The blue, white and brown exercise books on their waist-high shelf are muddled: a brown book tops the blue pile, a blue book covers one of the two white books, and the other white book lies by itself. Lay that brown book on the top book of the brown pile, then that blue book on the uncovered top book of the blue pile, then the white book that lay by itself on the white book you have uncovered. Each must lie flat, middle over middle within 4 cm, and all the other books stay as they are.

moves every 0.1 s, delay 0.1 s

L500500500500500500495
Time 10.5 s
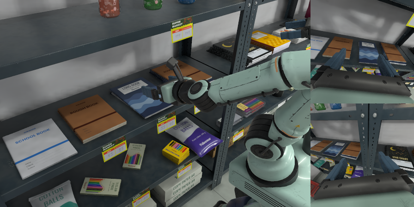C535 R629596520420533550550489586094e642552428 L499612437449533579583495555094e587557361

L501503504498502501500
L501507510496504502491
L502515520492508503500
L503521529489512504491
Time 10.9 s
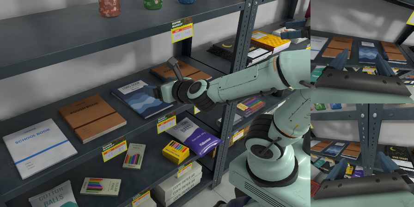C535 R629596520420533550550489586094e642552428 L499613439451535580584497554081e587556361

L504527536486515506500
L505529539485517507491
L506530540485517508500
L506530539485518508491
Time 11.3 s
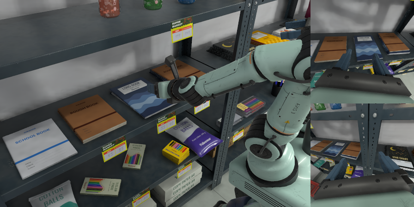C535 R629596520420533550550489586094e642552428 L500620448460543581591508541063e576554366

L506530539486518508500
L505530539486519508491
L505530540487519508500
L505530540487519509492
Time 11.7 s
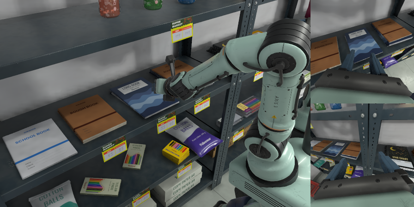C535 R629596520420533550550489586094e642552428 L501631462473554580596523517045e562553374

L506529541487519509500
L507528541487519510495
L509525543488517511500
L512523544489516513496
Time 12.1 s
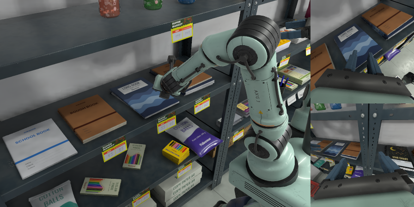C535 R629596520420533550550489586094e642552428 L503640475484563576594533492032e550555385

L513518541491513513500
L512512533494509511500
L510507525496506509500
L508505520497504507500
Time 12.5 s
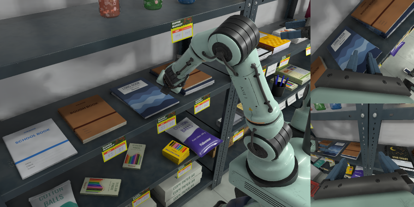C535 R629596520420533550550489586094e642552428 L507646488485569571587544476028e542557394

L508504519497503507500
L508504519497503506500e499502517
L508505517497503506500e505499520
L508503515498502506500e511497522
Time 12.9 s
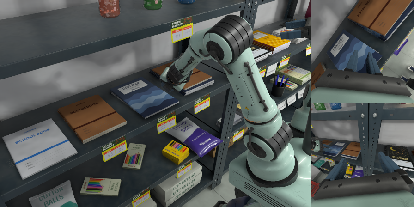C535 R629596520420533550550489586094e642552428 L510648494483570569582549471028e540559399

L507502514498502506500e514495522
L506500514498501506500
L506501515498501506500
L506500514498501506500
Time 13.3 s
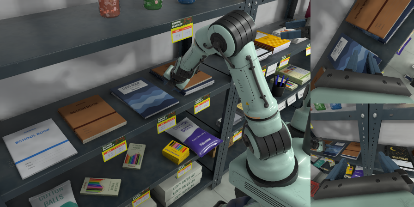C535 R629596520420533550550489586094e642552428 L512649499480571568579553468028e544557406

L507500514498502505500
L507500513498502505500
L510502520497502507500
L518503534494502513500
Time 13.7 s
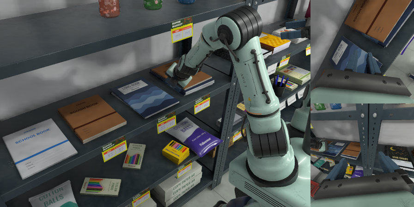C535 R629596520420533550550489586094e642552428 L514649503478571567575556465028e549556413

L526503549492503518500
L532501559489504522500
L533501561488504522500
L532503559488504520500
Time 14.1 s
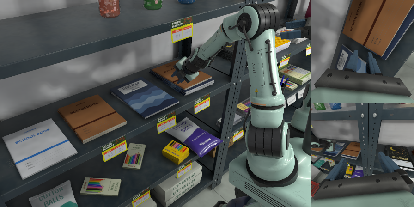C535 R629596520420533550550489586094e642552428 L522650518466572561562566457028e566558430

L530507554489503516500e533528542
L528511548492503511500
L523514539495502507500
L517513528497501504500
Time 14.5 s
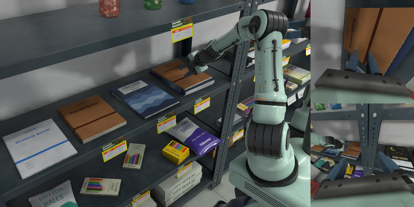C535 R629596520420533550550489586094e642552428 L531652535456572554549569447028e580566445

L512511518
L506506510
hold
hold
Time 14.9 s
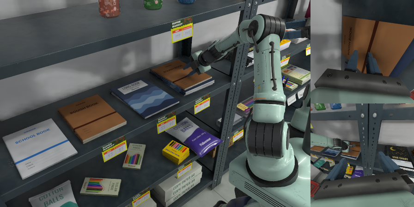C535 R629596520420533550550489586094e642552428 L535655541454572552547569445028e582572451

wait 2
L500502499
L500503499
L500505500
L500505500
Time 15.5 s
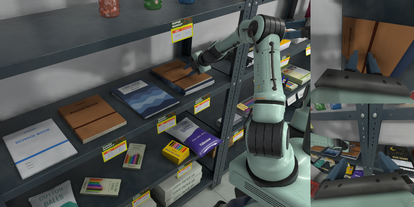C535 R629596520420533550550489586094e642552428 L535656541455572553547569445028e582572451

L500505500
L500505500
L500506500
L500500500
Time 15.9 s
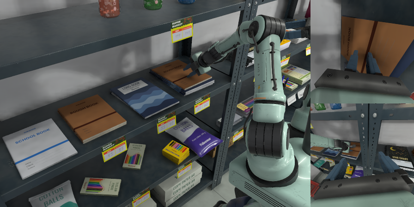C535 R629596520420533550550489586094e642552428 L535657541455572553547570445028e583573452

hold
hold
hold
hold
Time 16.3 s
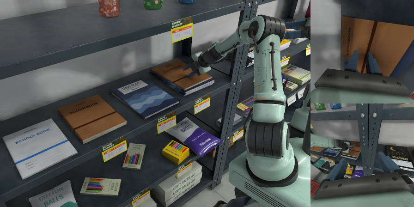C535 R629596520420533550550489586094e642552428 L535657541455572553547570445028e583573452

hold
L501500499
L503501495
L507501490
L513501484
L517501479
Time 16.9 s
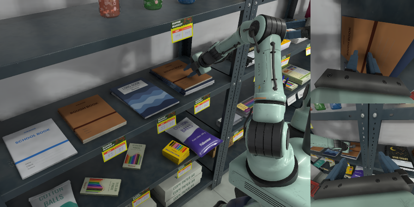C535 R629596520420533550550489586094e642552428 L536657541455572553547570445028e584572451

L519501477
L520501476
L520501475
L519501476
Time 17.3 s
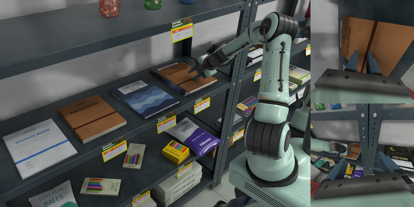C535 R629596520420533550550489586094e642552428 L541657534455572553547570445028e591570447

L516501479
L512501484
hold
hold
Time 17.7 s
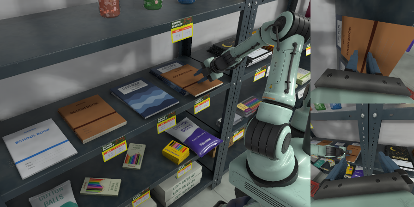C535 R629596520420533550550489586094e642552428 L547657527455572553546570445028e598568443

L501501499
hold
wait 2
Le496499500
Le492497500
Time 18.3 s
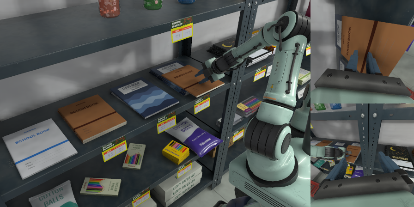C535 R629596520420533550550489586094e642552428 L548657526455572553547570445028e599568442

Le487495499
Le482494499
L500502500e478493499
Le474493498
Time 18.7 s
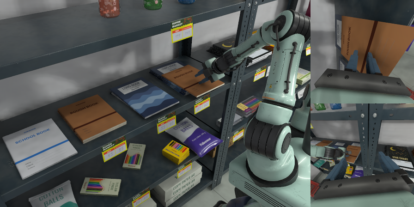C535 R629596520420533550550489586094e642552428 L548657526454572553546570445028e596567442

Le469493498
Le465493498
Le462494498
L500499500501500500500e468495498
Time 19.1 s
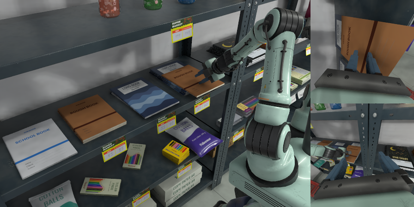C535 R629596520420533550550490586094e642552428 L548657526454572553546570445027e588564441

L500495500502499501500
L502491498505498503500
L505488494508497507500
L510489490511495510500
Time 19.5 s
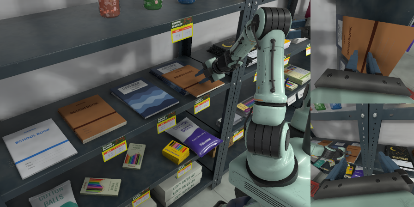C535 R629596520420533550550489586094e642552428 L548656526454571553546571446028e581563440

L514493486514494514500
L517495484516493515500
L518497483517493517500
L519497482517493517500
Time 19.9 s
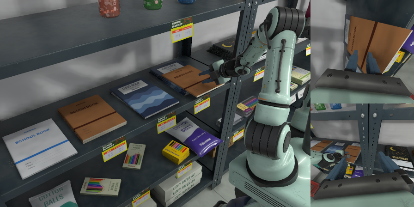C535 R629596520420533550550489586094e642552428 L551653522442556559539583460028e591563439

L519498482517493517500
L519499481516493517500
L519499482516493518500
L518500481515493518500e542533511
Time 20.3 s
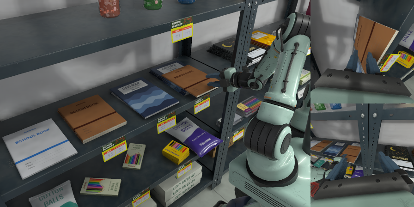C535 R629596520420533550550489586094e642552428 L558652516429532562524595479028e605569441

L518501482514493518500e533534513
L515506484512494515500e524534516
L511516487508495511500
L505524493505497507500
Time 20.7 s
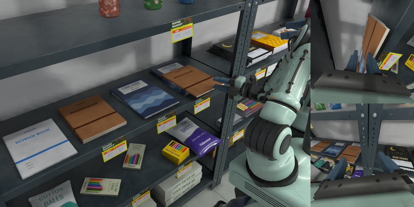C535 R629596520420533550550489586094e642552428 L563652510420508560506600495028e617580445

L499527501
L492523510
L485514518
L479507525
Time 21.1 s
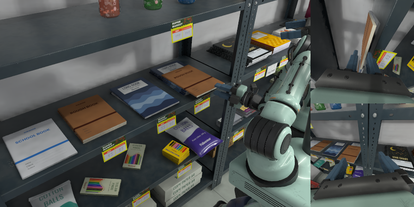C535 R629596520420533550550489586094e642552428 L564660510418500558500600500028e621590451

L476502528
L477501527
L481500522
L487500515
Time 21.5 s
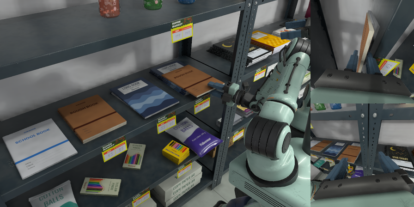C535 R629596520420533550550489586094e642552428 L557662518418500558500600500028e616593456

L493500508
L498500504
hold
L500500500500500500472
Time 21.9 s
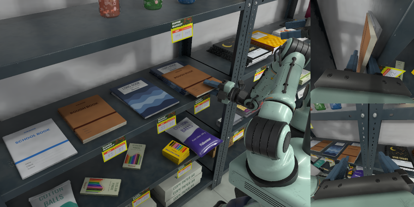C535 R629596520420533550550489586094e642552428 L554662522418500558500600500028e614594458

hold
hold
hold
hold
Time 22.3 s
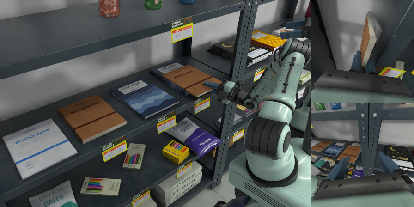C535 R629596520420533550550489586094e642552428 L554662522418500558500600500013e614594458

hold
L497495499
L493489497
L483483493
L472481489
L459483482e486485498
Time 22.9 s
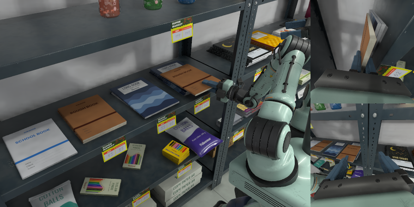C535 R629596520420533550550489586094e642552428 L551659521419501558501600499013e613591457

L450488475501500501500
L445493466
L443496460
L443498455501499501500
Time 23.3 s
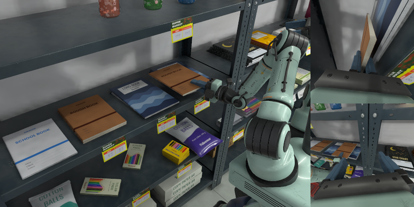C535 R629596520420533550550489586094e642552428 L536655512419501559500600500013e607587457

L442499453
L443500453e466504513
L443500453e462506514
L443500453e459509514
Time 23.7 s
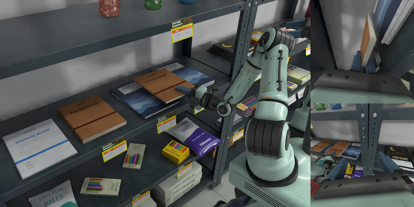C535 R629596520420533550550490586094e643552428 L517655498419500558500600500013e597586460

L442499452e453511514
L442500452e449514513
L442499452e445516511
L443500452e442518508
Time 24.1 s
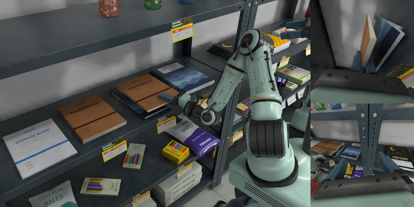C535 R629596520420533550550489586094e642552428 L501655485419500558500600500013e582589464

L443499452e440519504
L443500452e439520500
L443499453e439521496
L443500453e439521491
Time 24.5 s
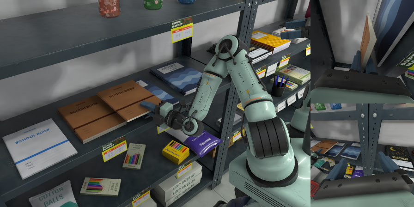C535 R629596520420533550550489586094e642552428 L481655467419500558500600500013e563595466

L445500453e441522487
L451502453e445522484
L460503454e450522483
L471506456e457522483
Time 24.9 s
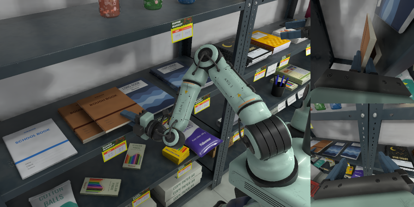C535 R629596520420533550550490586094e642552428 L465655454419500558500600500013e544602462

L481508459e462522484
L489509465
L493507472
L497505483
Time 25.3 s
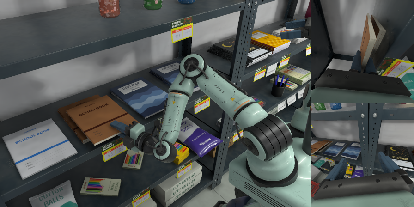C535 R629596520420533550550489586094e642552428 L457658440419500558500600500013e531609457

hold
hold
hold
L500501500
L500504500
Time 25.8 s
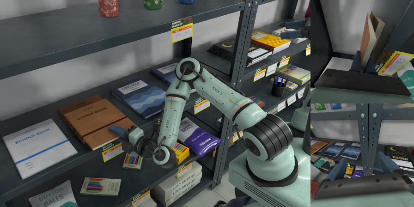C535 R629596520420533550550489586094e642552428 L457659437418500558500600500013e528611455

L500508500
L500511500
L500511500
L500509500500500500510
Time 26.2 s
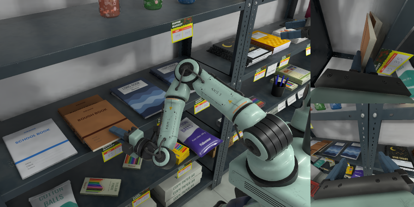C535 R629596520420533550550489586094e642552428 L457661437418500558500600500013e527613455

L500506500500500500507
L500503500
hold
L500501499
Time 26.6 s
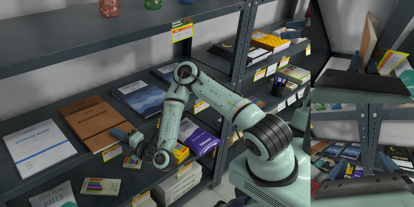C535 R629596520420533550550489586094e642552428 L457664437418500558500600500020e526614455

L503500493500498500500e501502501
L506500486500495500500e500501500
L511500475500490500500e499499499
L514499466500487500500e497497497
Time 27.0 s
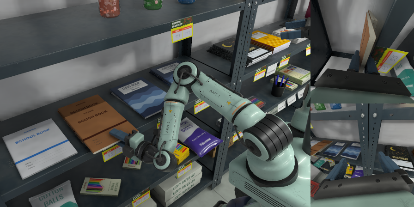C535 R629596520420533550550489586094e643552428 L457664436418500557500600500020e526615455

L516498462500485500500e496496495
L515496463500486500507e496495495
L510491474500489499500
L503487487499494497500
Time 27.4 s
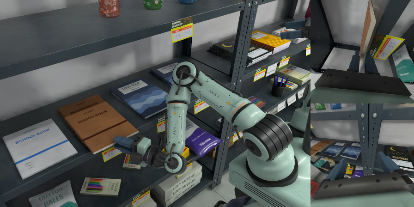C535 R629596520420533550550489586094e642552428 L461664425411500545500600500020e525614454

L494488504497497493500
L486491515495499489500
L481496524494500485500e532464510
L478499527493500482500e534463508
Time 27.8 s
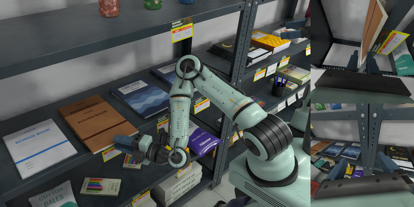C535 R629596520420533550550489586094e642552428 L462660422408507538506600497027e529606454

L477500529492500481500e533465505
L477500529492500481500e529466500
L478500528492500482500e523469497
L479501525492500483500e517473494
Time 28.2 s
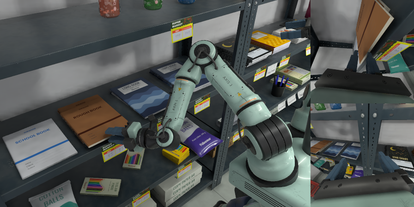C535 R629596520420533550550489586094e642552428 L454660431411528537526596490027e539595456

L483500521494500486500e511479493
L487500515495500490500
L492500509
hold
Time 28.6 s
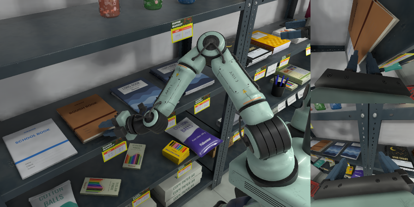C535 R629596520420533550550489586094e642552428 L449660438417544535540590483027e543587454

hold
hold
hold
L502498498500500498500e501491494
L506495496499500496500e502481486
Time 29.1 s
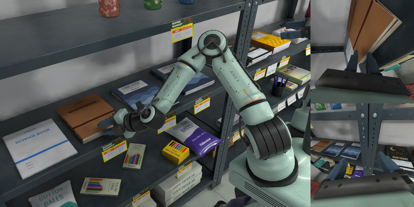C535 R629596520420533550550489586094e642552428 L447660439419547534543588482027e544587454

L512487502497504492500e508462472
L519482511495508489500e515451462
L524480525493514487500e517445449
L527483535492518487500e513446439
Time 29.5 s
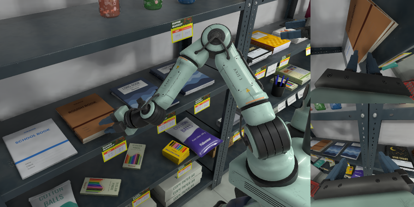C535 R629596520420533550550489586094e642552428 L450657440423553536549585478027e546578447

L528488544492521488500e506456437
L529493549492523490500e501469447
L530496552493523491500e500482465
L531498553493524493500e501492483
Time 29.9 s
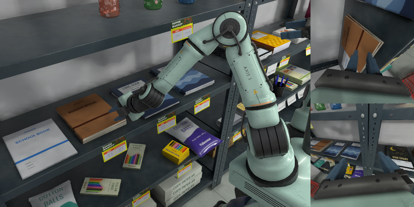C535 R629596520420533550550489586094e642552428 L459653452440566545553575461027e549563429

L532500555494524494500e502499500
L533502556495525496500e503504512
L534504557497526497500
L534506557498526498500
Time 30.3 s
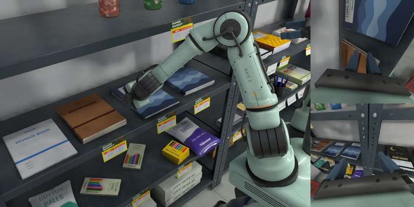C535 R629596520420533550550489586094e642552428 L469652470458573553545568443027e550561426

L533509556499525499500
L532511553500522500500
L529514548500517500500
L526516541500512500500
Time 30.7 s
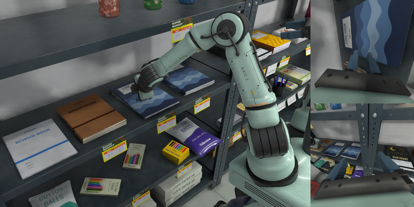C535 R629596520420533550550489586094e642552428 L478654486473575561531566432027e550564433

L519516532
L514515522
L508510513
hold
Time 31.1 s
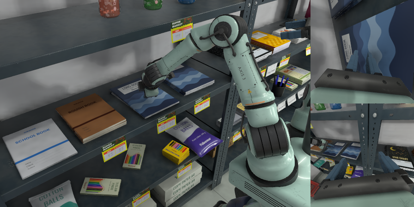C535 R629596520420533550550489586094e642552428 L486659500481575564521566428027e550568439

hold
L500500500
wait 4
L500501500
L500503500
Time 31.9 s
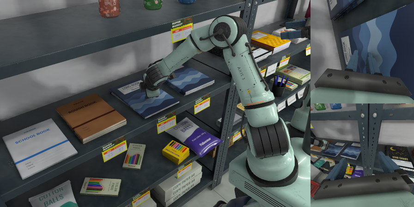C535 R629596520420533550550489586094e642552428 L487661501481575564521566428027e551569440

L500505500
L500505500
L500505500
L500500500
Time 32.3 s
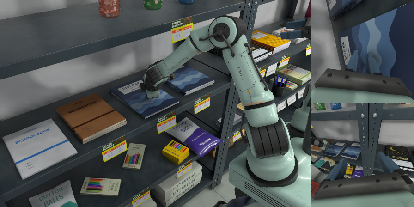C535 R629596520420533550550489586094e642552428 L487662501481575564521566428027e550569441

hold
hold
hold
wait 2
L501500499
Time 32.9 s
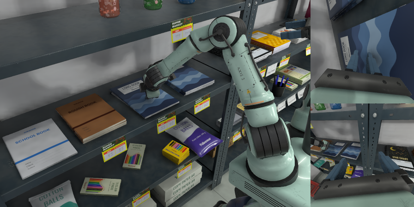C535 R629596520420533550550489586094e642552428 L487662501481575564521566428027e550569440

L503501497
L506501493
L510501488
L513501483
L515501480
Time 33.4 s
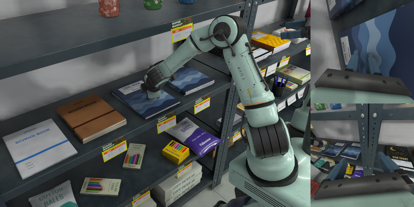C535 R629596520420533550550489586094e642552428 L489662500481575564521567428026e551568439

L516501480
L517501480
L517501480
L517501479
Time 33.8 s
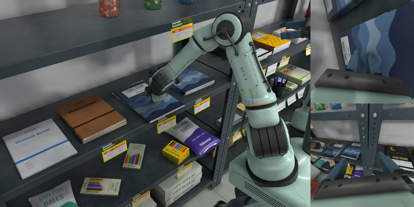C535 R629596520420533550550489586094e642552428 L494662493481575564521567428026e551564434

L516501480
L514501483
L510501487
hold
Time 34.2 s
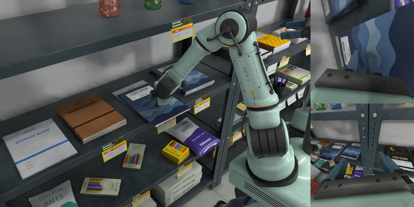C535 R629596520420533550550489586094e642552428 L499662487481575564521567428026e552560427

hold
hold
hold
L501497500501501500500
L501493499503502501500
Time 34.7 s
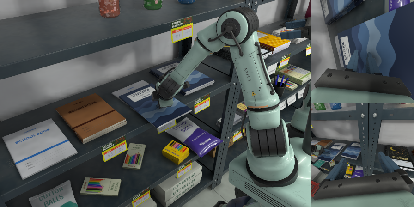C535 R629596520420533550550489586094e642552428 L500662485481575564521567428026e552559425

L503490494508505502500
L505488489512508502500
L508491481516511503500
L510494477518512503500e481503488
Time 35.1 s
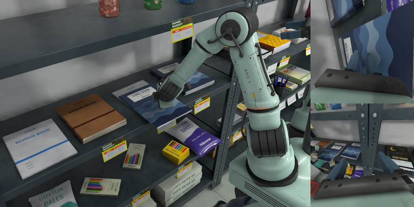C535 R629596520420533550550489586094e642552428 L501659483484569571516573433027e551558422

L512497473520513503500e478508496
L513498472520513502500
L514498472520514502500
L514498471521514501500
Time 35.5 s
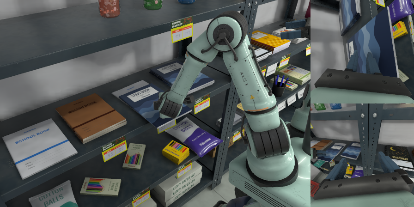C535 R629596520420533550550490586094e642552428 L505658475493552585505586449027e544560419

L514498471521514500500
L513498471521514499500
L514498472521514498500
L514498471521514497500
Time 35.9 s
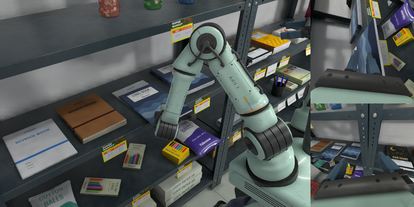C535 R629596520420533550550489586094e642552428 L510657466507531595498595469027e533568421

L514498471520513496500e459539496
L513500472519513496500e461538488
L511506476516510496500e464536484
L508514481513508497500e468537486
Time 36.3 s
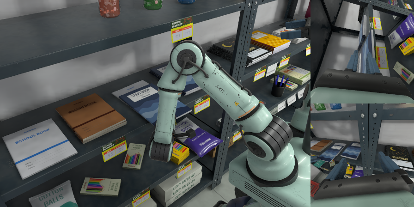C535 R629596520420533550550489586094e643552428 L514657457521510597498600491027e520580421

L505523489508505498500e473535488
L501528497e478531490
L493523508e485520491
L486515518e491510492
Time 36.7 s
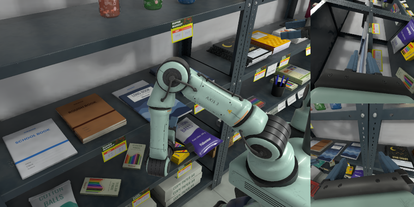C535 R629596520420533550550490586094e643552428 L516663453527500596500600500027e511592417

L480507525e496502493
L478503528e499500498
L481501525
L484500520
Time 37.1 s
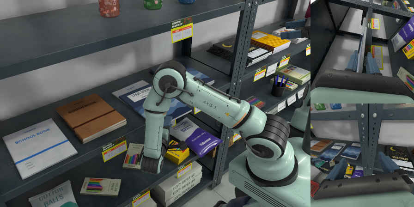C535 R629596520420533550550489586094e642551428 L510667461528500596500600500027e508594415

L491500513
hold
hold
L500500500500500500473
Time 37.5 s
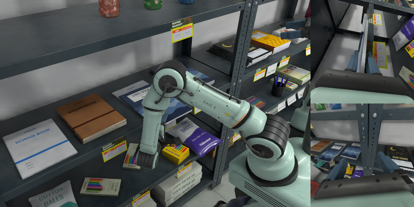C535 R629596520420533550550489586094e642551428 L506667465527500596500600500027e508594416

hold
hold
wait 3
L500494500
L501488501
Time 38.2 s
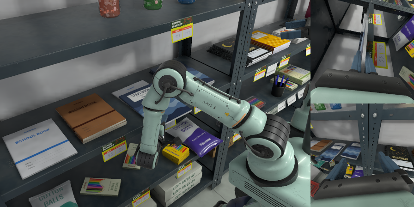C535 R629596520420533550550489586094e642551428 L507667465527500596500600500012e508594416

L504479503
L508472506
L516472513
L524475520
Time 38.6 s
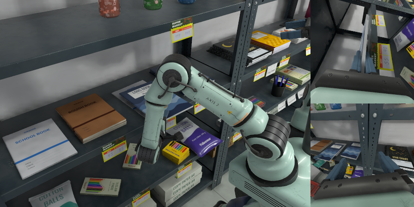C535 R629596520420533550550489586094e642551428 L508661466527501596501600498012e511589415

L533483530
L540488537502501500500
L546493543502502500500
L548496547
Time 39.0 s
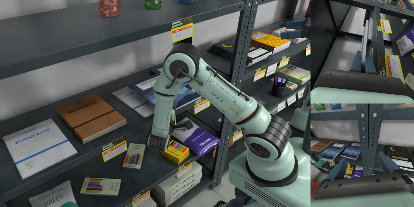C535 R629596520420533550550489586094e642551428 L518655475527501596501600499013e516582416

L550498549502502501500e515498528
L550499549502502501500e516500530
L549500547e516502531
L546501544501502500500e515503530
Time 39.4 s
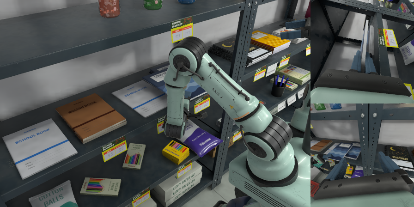C535 R629596520420533550550489586094e642552428 L534655491529500596500600500013e521580424

L542503539501502500500
L537504534
L530505526
L522504518
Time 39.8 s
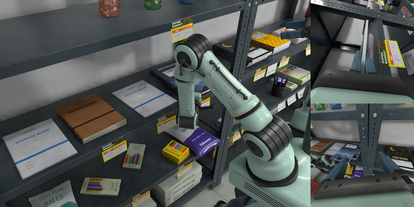C535 R629596520420533550550489586094e642552428 L545656503530500595500600500013e525582433

L513502510
L506501504
hold
hold
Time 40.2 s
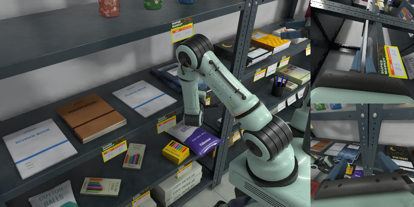C535 R629596520420533550550489586094e642552428 L551657507531500595501600500013e527584437

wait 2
L500501500
L500504500
L500508500
L500511500
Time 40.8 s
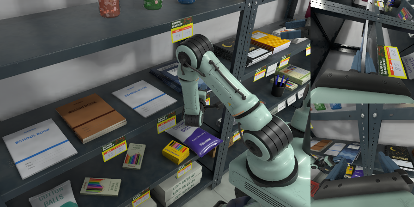C535 R629596520420533550550489586094e642552428 L551657507531500595500600500013e527584437

L500511500
L499509500500500500515
hold
hold
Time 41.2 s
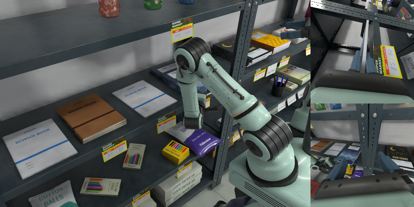C535 R629596520420533550550489586094e642552428 L551661507531500595501600500027e526587439

L500502500
L501501499
L506501497
L513500494
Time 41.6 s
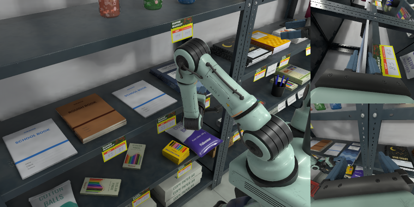C535 R629596520420533550550489586094e642552428 L551661507531500595500600500028e526588440

L523500490
L531499487
L535499485e508502511
L535497485
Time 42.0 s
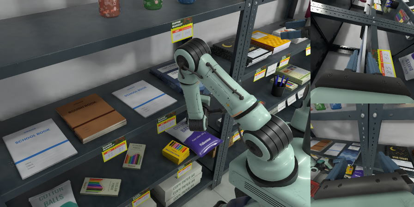C535 R629596520420533550550489586094e642552428 L557662505531500595500600500028e526588441

L526492490
L514487496498500501500
L501487507494501502500
L492491516489501504500
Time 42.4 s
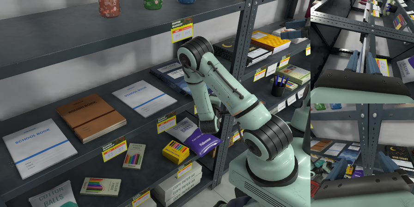C535 R629596520420533550550489586094e642552428 L566660501531500595500600499028e529587443

L485496524484501505500
L481499528481500506500
L479500529480500507500
L479500529480499507500
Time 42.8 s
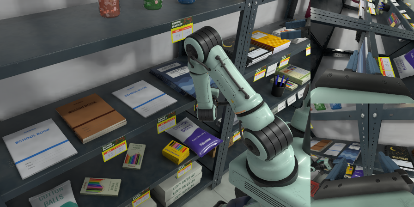C535 R629596520420533550550489586094e642552428 L563657507532516594496599485028e533576436

L480500529480500507500
L481500527482500506500
L484500523485500505500
L487501517489499504500
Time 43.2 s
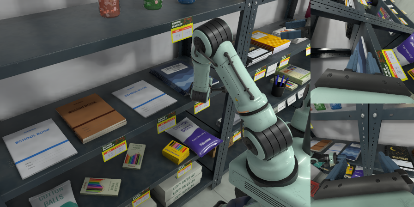C535 R629596520420533550550489586094e642552428 L557657516530538588489593464028e538569430

hold
hold
L499500501
hold
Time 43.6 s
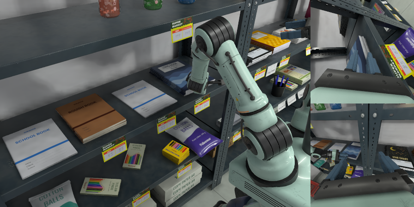C535 R629596520420533550550489586094e642552428 L554658521528547584486588455028e539568429

hold
L502498498499500501500
L502496494497499501500
L496489487493497503500
L486482480489493503500
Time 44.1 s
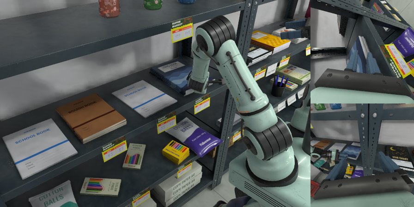C535 R629596520420533550550489586094e642552428 L554657520527548583485588454028e539567429

L470479473487488504500
L458482467488484503500
L446488462490480502500
L441494459492478501500
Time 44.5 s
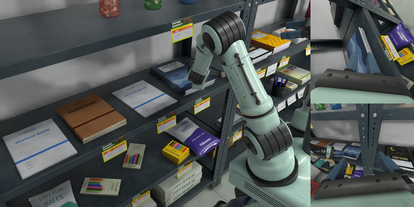C535 R629596520420533550550489586094e642552428 L547651513517559579488581443028e541561416

L437497457493476500500
L436499456494476500500
L436499456495476500500
L436500456495476500500
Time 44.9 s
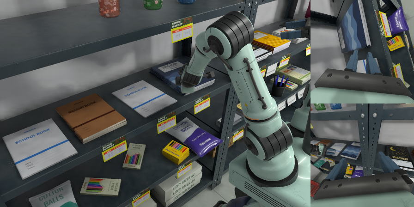C535 R629596520420533550550489586094e643552428 L525650498494566575505575434028e542558404

L436500456495476499500
L435500456495476498500
L435499456495475498500
L435499455495475498500
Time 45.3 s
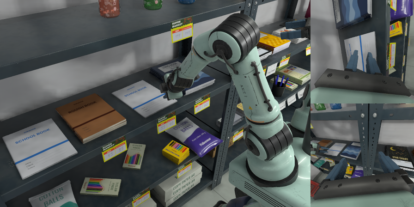C535 R629596520420533550550489586094e643552428 L507650485478569569521572434028e543557396

L435499456495475498500
L435499456495476498500
L435500456496476498500
L435501455497476498500
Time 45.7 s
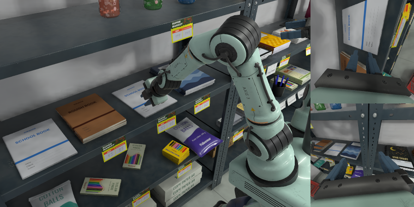C535 R629596520420533550550489586094e643552428 L487650471463573557541568439028e543557393

L435501456499476499500
L435502456499477500500
L435502456500477500500
L436503456500477500500
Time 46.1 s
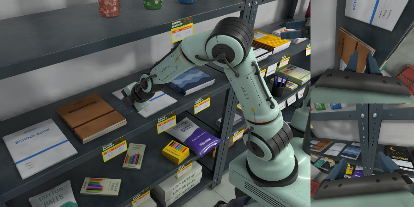C535 R629596520420533550550489586094e643552428 L464650455450575542558566452028e540558394

L436503456500476500500
L437503457500476501500
L436502456499476501500e476517515
L437502457500476501500e474520514
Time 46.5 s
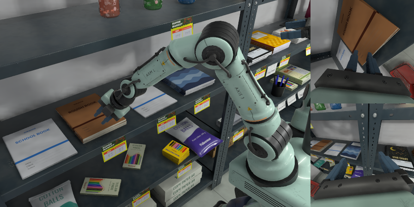C535 R629596520420533550550489586094e643552428 L444651441441576528569565469028e534562399

L436502456500476500500
L437503457500476500500
L438503458500477500500
L440505459500478501500
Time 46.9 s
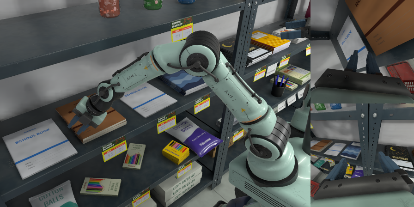C535 R629596520420533550550489586094e643552428 L426652429436576513574565485028e525569403

L445508463500481501500
L451513469500485501500
L460519477500490500500
L468523484
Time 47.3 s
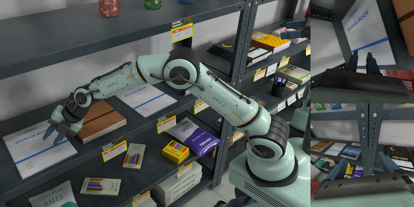C535 R629596520420533550550489586094e643552428 L408654417435576498576565502028e515581406

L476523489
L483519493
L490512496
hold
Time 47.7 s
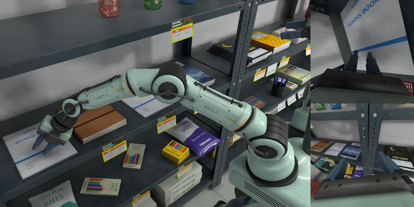C535 R629596520420533550550489586094e643552428 L398662412435576495576565506028e507592406

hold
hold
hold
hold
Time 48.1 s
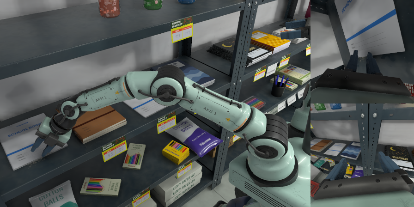C535 R629596520420533550550489586094e643552428 L398663412435576495575565506028e506594406

L494498505500500502500
L487496511499500504500
L478496519499501506500
L473497524499502507500
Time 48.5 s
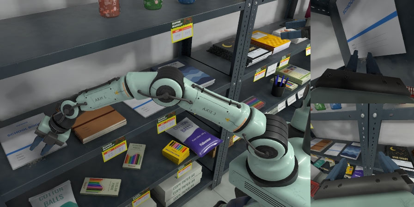C535 R629596520420533550550489586094e642552428 L396662413433574495574567505028e506595407

L473501523500502507500
L477503519500502506500
L485503512500501505500
hold
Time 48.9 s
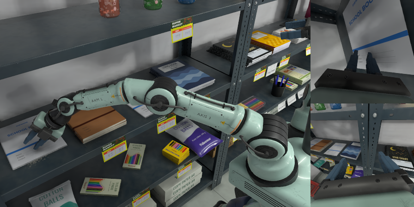C535 R629596520420533550550489586094e643552428 L388662420428570496570572504028e503605410

hold
hold
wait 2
L500502500
L500503500
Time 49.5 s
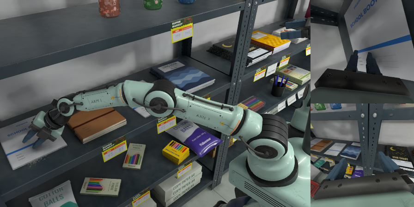C535 R629596520420533550550489586094e643552428 L386662421427568496568574503028e502608411

L500505500
L500505500
L500505500
L500500500
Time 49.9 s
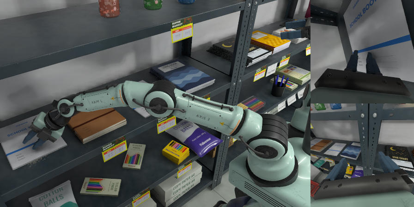C535 R629596520420533550550489586094e643552428 L386663421426568496568574503027e502608411

hold
hold
hold
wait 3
L503501497
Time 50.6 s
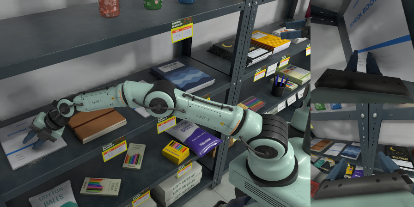C535 R629596520420533550550489586094e643552428 L386663421427568496568574503027e502608411

L506501493
L511502486
L515502481
L518502477
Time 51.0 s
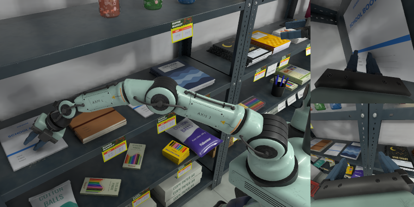C535 R629596520420533550550489586094e642552428 L388663419426568497567574503027e503605411

L519503476
L520502476
L520502476
L520502476
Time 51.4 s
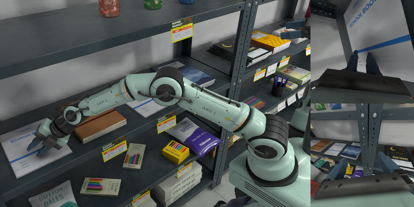C535 R629596520420533550550489586094e642552428 L394663412426567497567574503027e506596408

L519502475
L519502475
L519502475
L519502476
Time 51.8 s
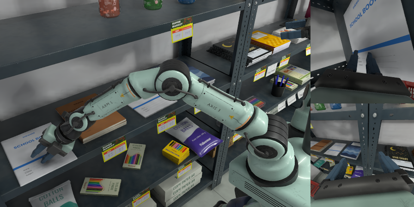C535 R629596520420533550550489586094e643552428 L400663404426567497567574503027e509589405

L519502475
L517502478
L514502482
L509502488
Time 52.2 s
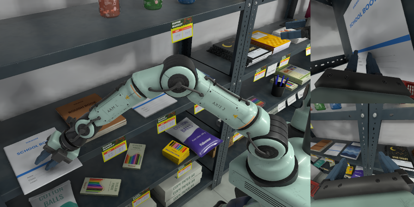C535 R629596520420533550550489586094e643552428 L406663397426567497567574503027e512583400

hold
hold
hold
L500502499
hold
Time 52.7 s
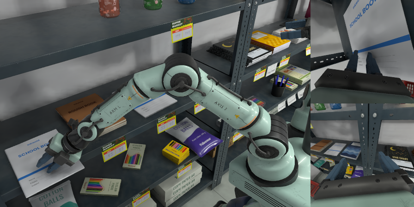C535 R629596520420533550550489586094e643552428 L408663395426567497567574503027e513581398

L500500499
L500496499500500501500
L501492498499500505500
L503489495499500510500
L508489492499500516500
L512492487499499520500
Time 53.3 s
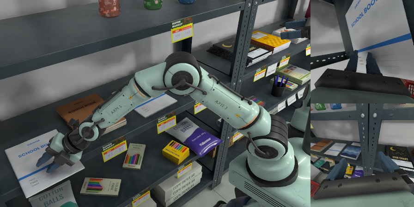C535 R629596520420533550550489586094e642552428 L409662394424565496564576503028e514580400

L516495483499499523500
L517497480499499524500
L518497479499499525500
L518498479499499525500e489516508
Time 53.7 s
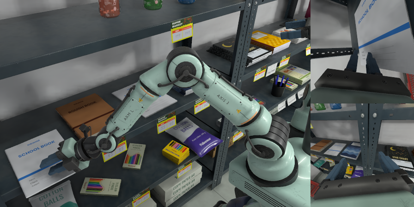C535 R629596520420533550550489586094e642552428 L413660390411545495545589502028e516579404

L519498479498499525500
L518498480498499525500
L518501481498500523500
L515509484499500519500
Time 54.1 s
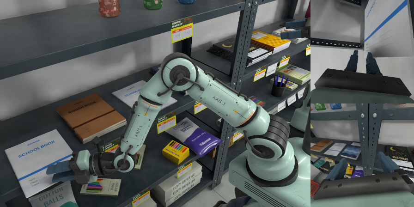C535 R629596520420533550550489586094e642552428 L419659383402520494520598501028e512585406

L511518489499500514500
L506525496
L502526505
L497519518
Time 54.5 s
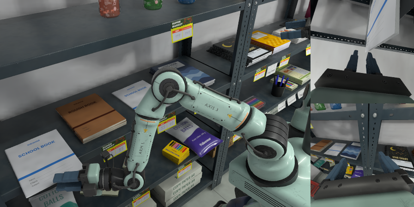C535 R629596520420533550550489586094e642552428 L423663379400502493502600500028e506596407

L494511527
L492504535
L492501535e504501518
L494500531
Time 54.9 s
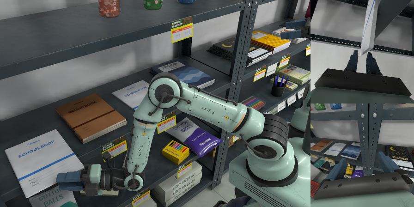C535 R629596520420533550550489586094e643552428 L422668385400501493501600500028e504600410

L495501522
L497500513
hold
hold
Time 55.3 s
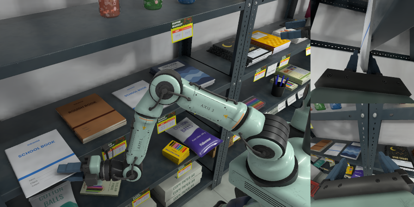C535 R629596520420533550550489586094e642552428 L420668394400501493501600500028e506600415

L500500500500500500473
hold
hold
hold
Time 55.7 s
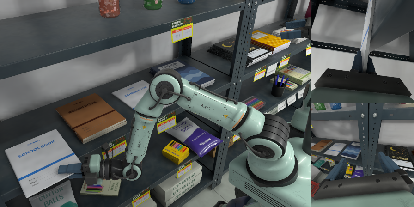C535 R629596520420533550550489586094e642552428 L420668394400501493501600500010e506600415

hold
hold
L501495500
L501488500
L503477502
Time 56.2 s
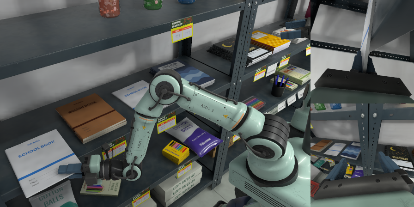C535 R629596520420533550550489586094e642552428 L420668394400501493501600500010e506600415

L504469504
L511467510
L519472516501500502500
L531479525
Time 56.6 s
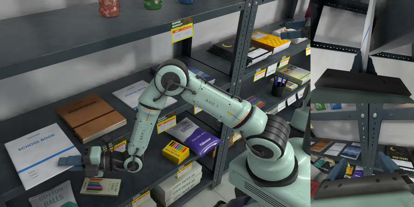C535 R629596520420533550550489586094e642552428 L422659396400502493502600499010e509592414

L540486532
L547491539e519480516
L551495542500499501500
L554497545
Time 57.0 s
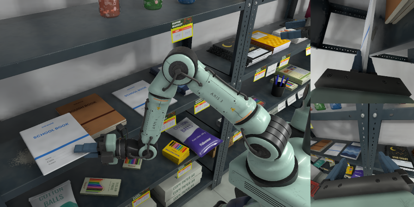C535 R629596520420533550550489586094e642552428 L432655404400501493501600500010e515584416

L555499546
L556499546
L556500546500499500500
L556499546
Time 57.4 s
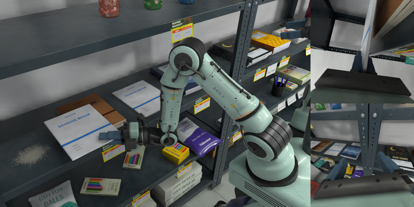C535 R629596520420533550550489586094e642552428 L452654420400501492501600500010e521580422

L556500546
L556499546500499501500
L556500546
L556500546
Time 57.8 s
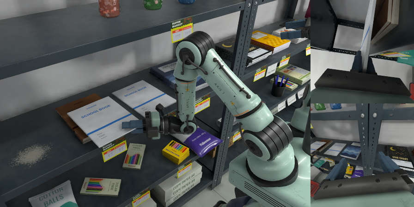C535 R629596520420533550550489586094e642552428 L470654435400501491501600500010e526579431

L556500546
L556499546e532505535
L556499546500499501500e541503538
L556499546e550502539
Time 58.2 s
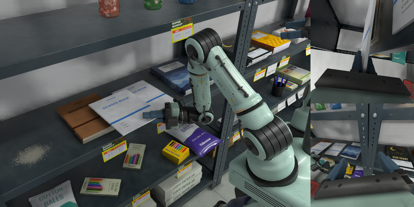C535 R629596520420533550550489586094e642552428 L487654450400501490501600499010e534580441

L555500545e554503537
L552503542501499500500e555505533
L547507538e549509529
L540513532e539515526
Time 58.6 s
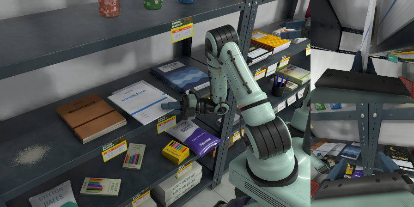C535 R629596520420533550550489586094e642552428 L505655464401501489501600499010e550581453

L533517527e534519524
L525518520e531518520
L518515515e526515515
L511510508
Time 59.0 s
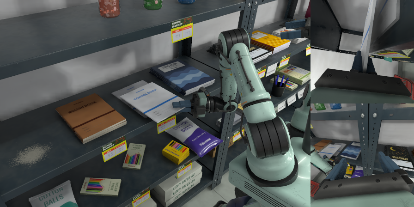C535 R629596520420533550550489586094e642551428 L515660473401501488501600500010e562586461

hold
hold
hold
L500499500500500501500
hold
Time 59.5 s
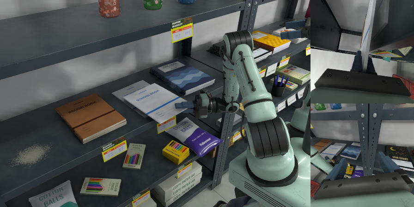C535 R629596520420533550550489586094e642552428 L517662474401501488501600500010e566589463

L500500500
L500503500
L500506500
L500510500
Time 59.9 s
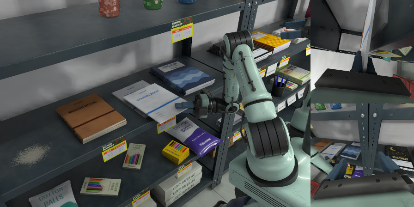C535 R629596520420533550550489586094e642552428 L517662474401501488501600500010e566589464

L500512500
L500511500
L500508500500500500517
hold
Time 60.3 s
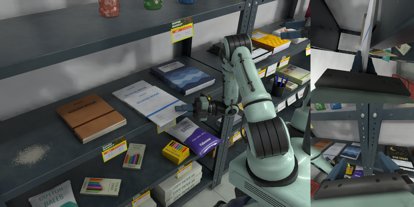C535 R629596520420533550550489586094e643552428 L517666474401501488501600500010e567592465

hold
hold
L501500497
L503500491
L506500481
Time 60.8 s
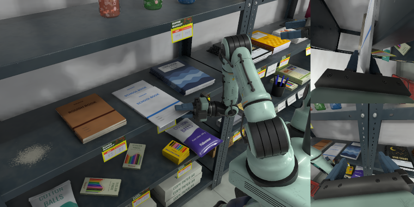C535 R629596520420533550550489586094e642552428 L517666474401501488501600500027e567593466

L509500470
L510498464500499500500
L510496463
L506492473
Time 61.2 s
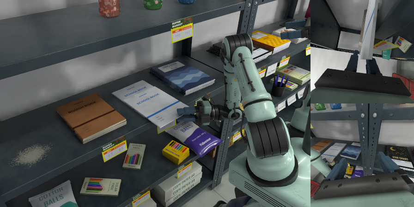C535 R629596520420533550550489586094e642552428 L519666468401501489501600500027e567592465

L501488486500499498500
L493487501501499494500
L485491513501499489500
L479496521502499484500
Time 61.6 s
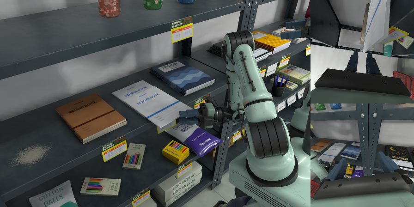C535 R629596520420533550550489586094e643552428 L521663460401503488503600500027e567588463

L475499525502500482500
L474500527503500481500
L474501527503500480500
L474501527503500481500
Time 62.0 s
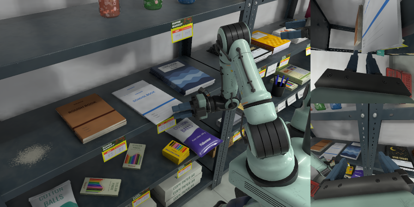C535 R629596520420533550550489586094e643552428 L514662467403521487521598502027e559579454

L475501526502500481500
L478500523502501484500
L482500519502501487500
L488500512
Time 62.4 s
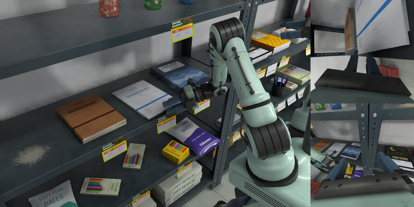C535 R629596520420533550550489586094e643552428 L506662474409539487539592505027e551573446

L493500507501501496500
hold
hold
L500500500
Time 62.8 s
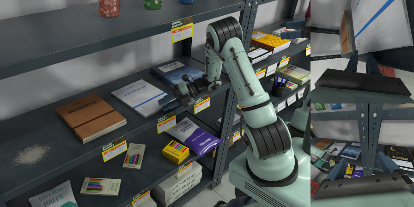C535 R629596520420533550550489586094e642552428 L502662478413547489547588506027e549572444

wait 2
L502498497500500499500
L505496495500500498508
L512489491500501495500
L519482489501502493518
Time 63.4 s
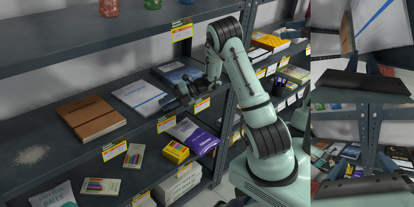C535 R629596520420533550550489586094e643552428 L503662478413548489547588506027e549571443

L527473489501504490500
L532467490501506489517
L535464492501507488500
L536462493500508488517
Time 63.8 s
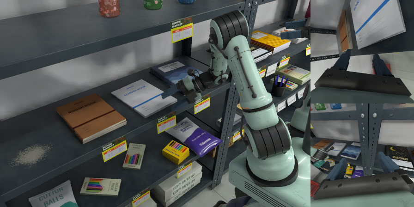C535 R629596520420533550550489586094e643552428 L510655474418556493556583505069e549564432

L536462493500508487500
L536463493500508487508
L530469494500507489500
L523476495500505492500
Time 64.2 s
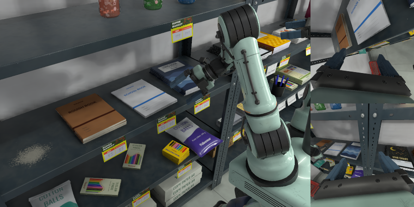C535 R629596520420533550550489586094e643552428 L522643472426567500567574500094e551556416

L513486497
L507493499
hold
hold
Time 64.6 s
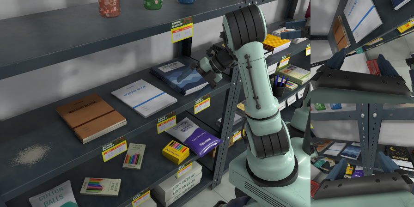C535 R629596520420533550550489586094e643552428 L528636471431572504572569496094e551554408

hold
hold
hold
hold
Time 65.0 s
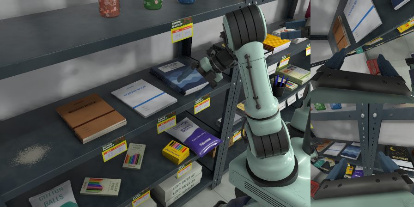C535 R629596520420533550550489586094e643552428 L528636471431572503572569497094e551554408

hold
hold
hold
hold
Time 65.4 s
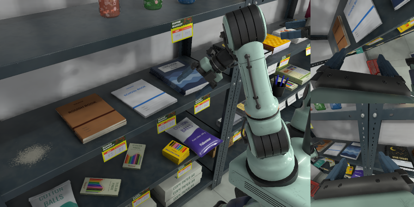C535 R629596520420533550550489586094e643552428 L528636471431572503572569497094e551554408

done
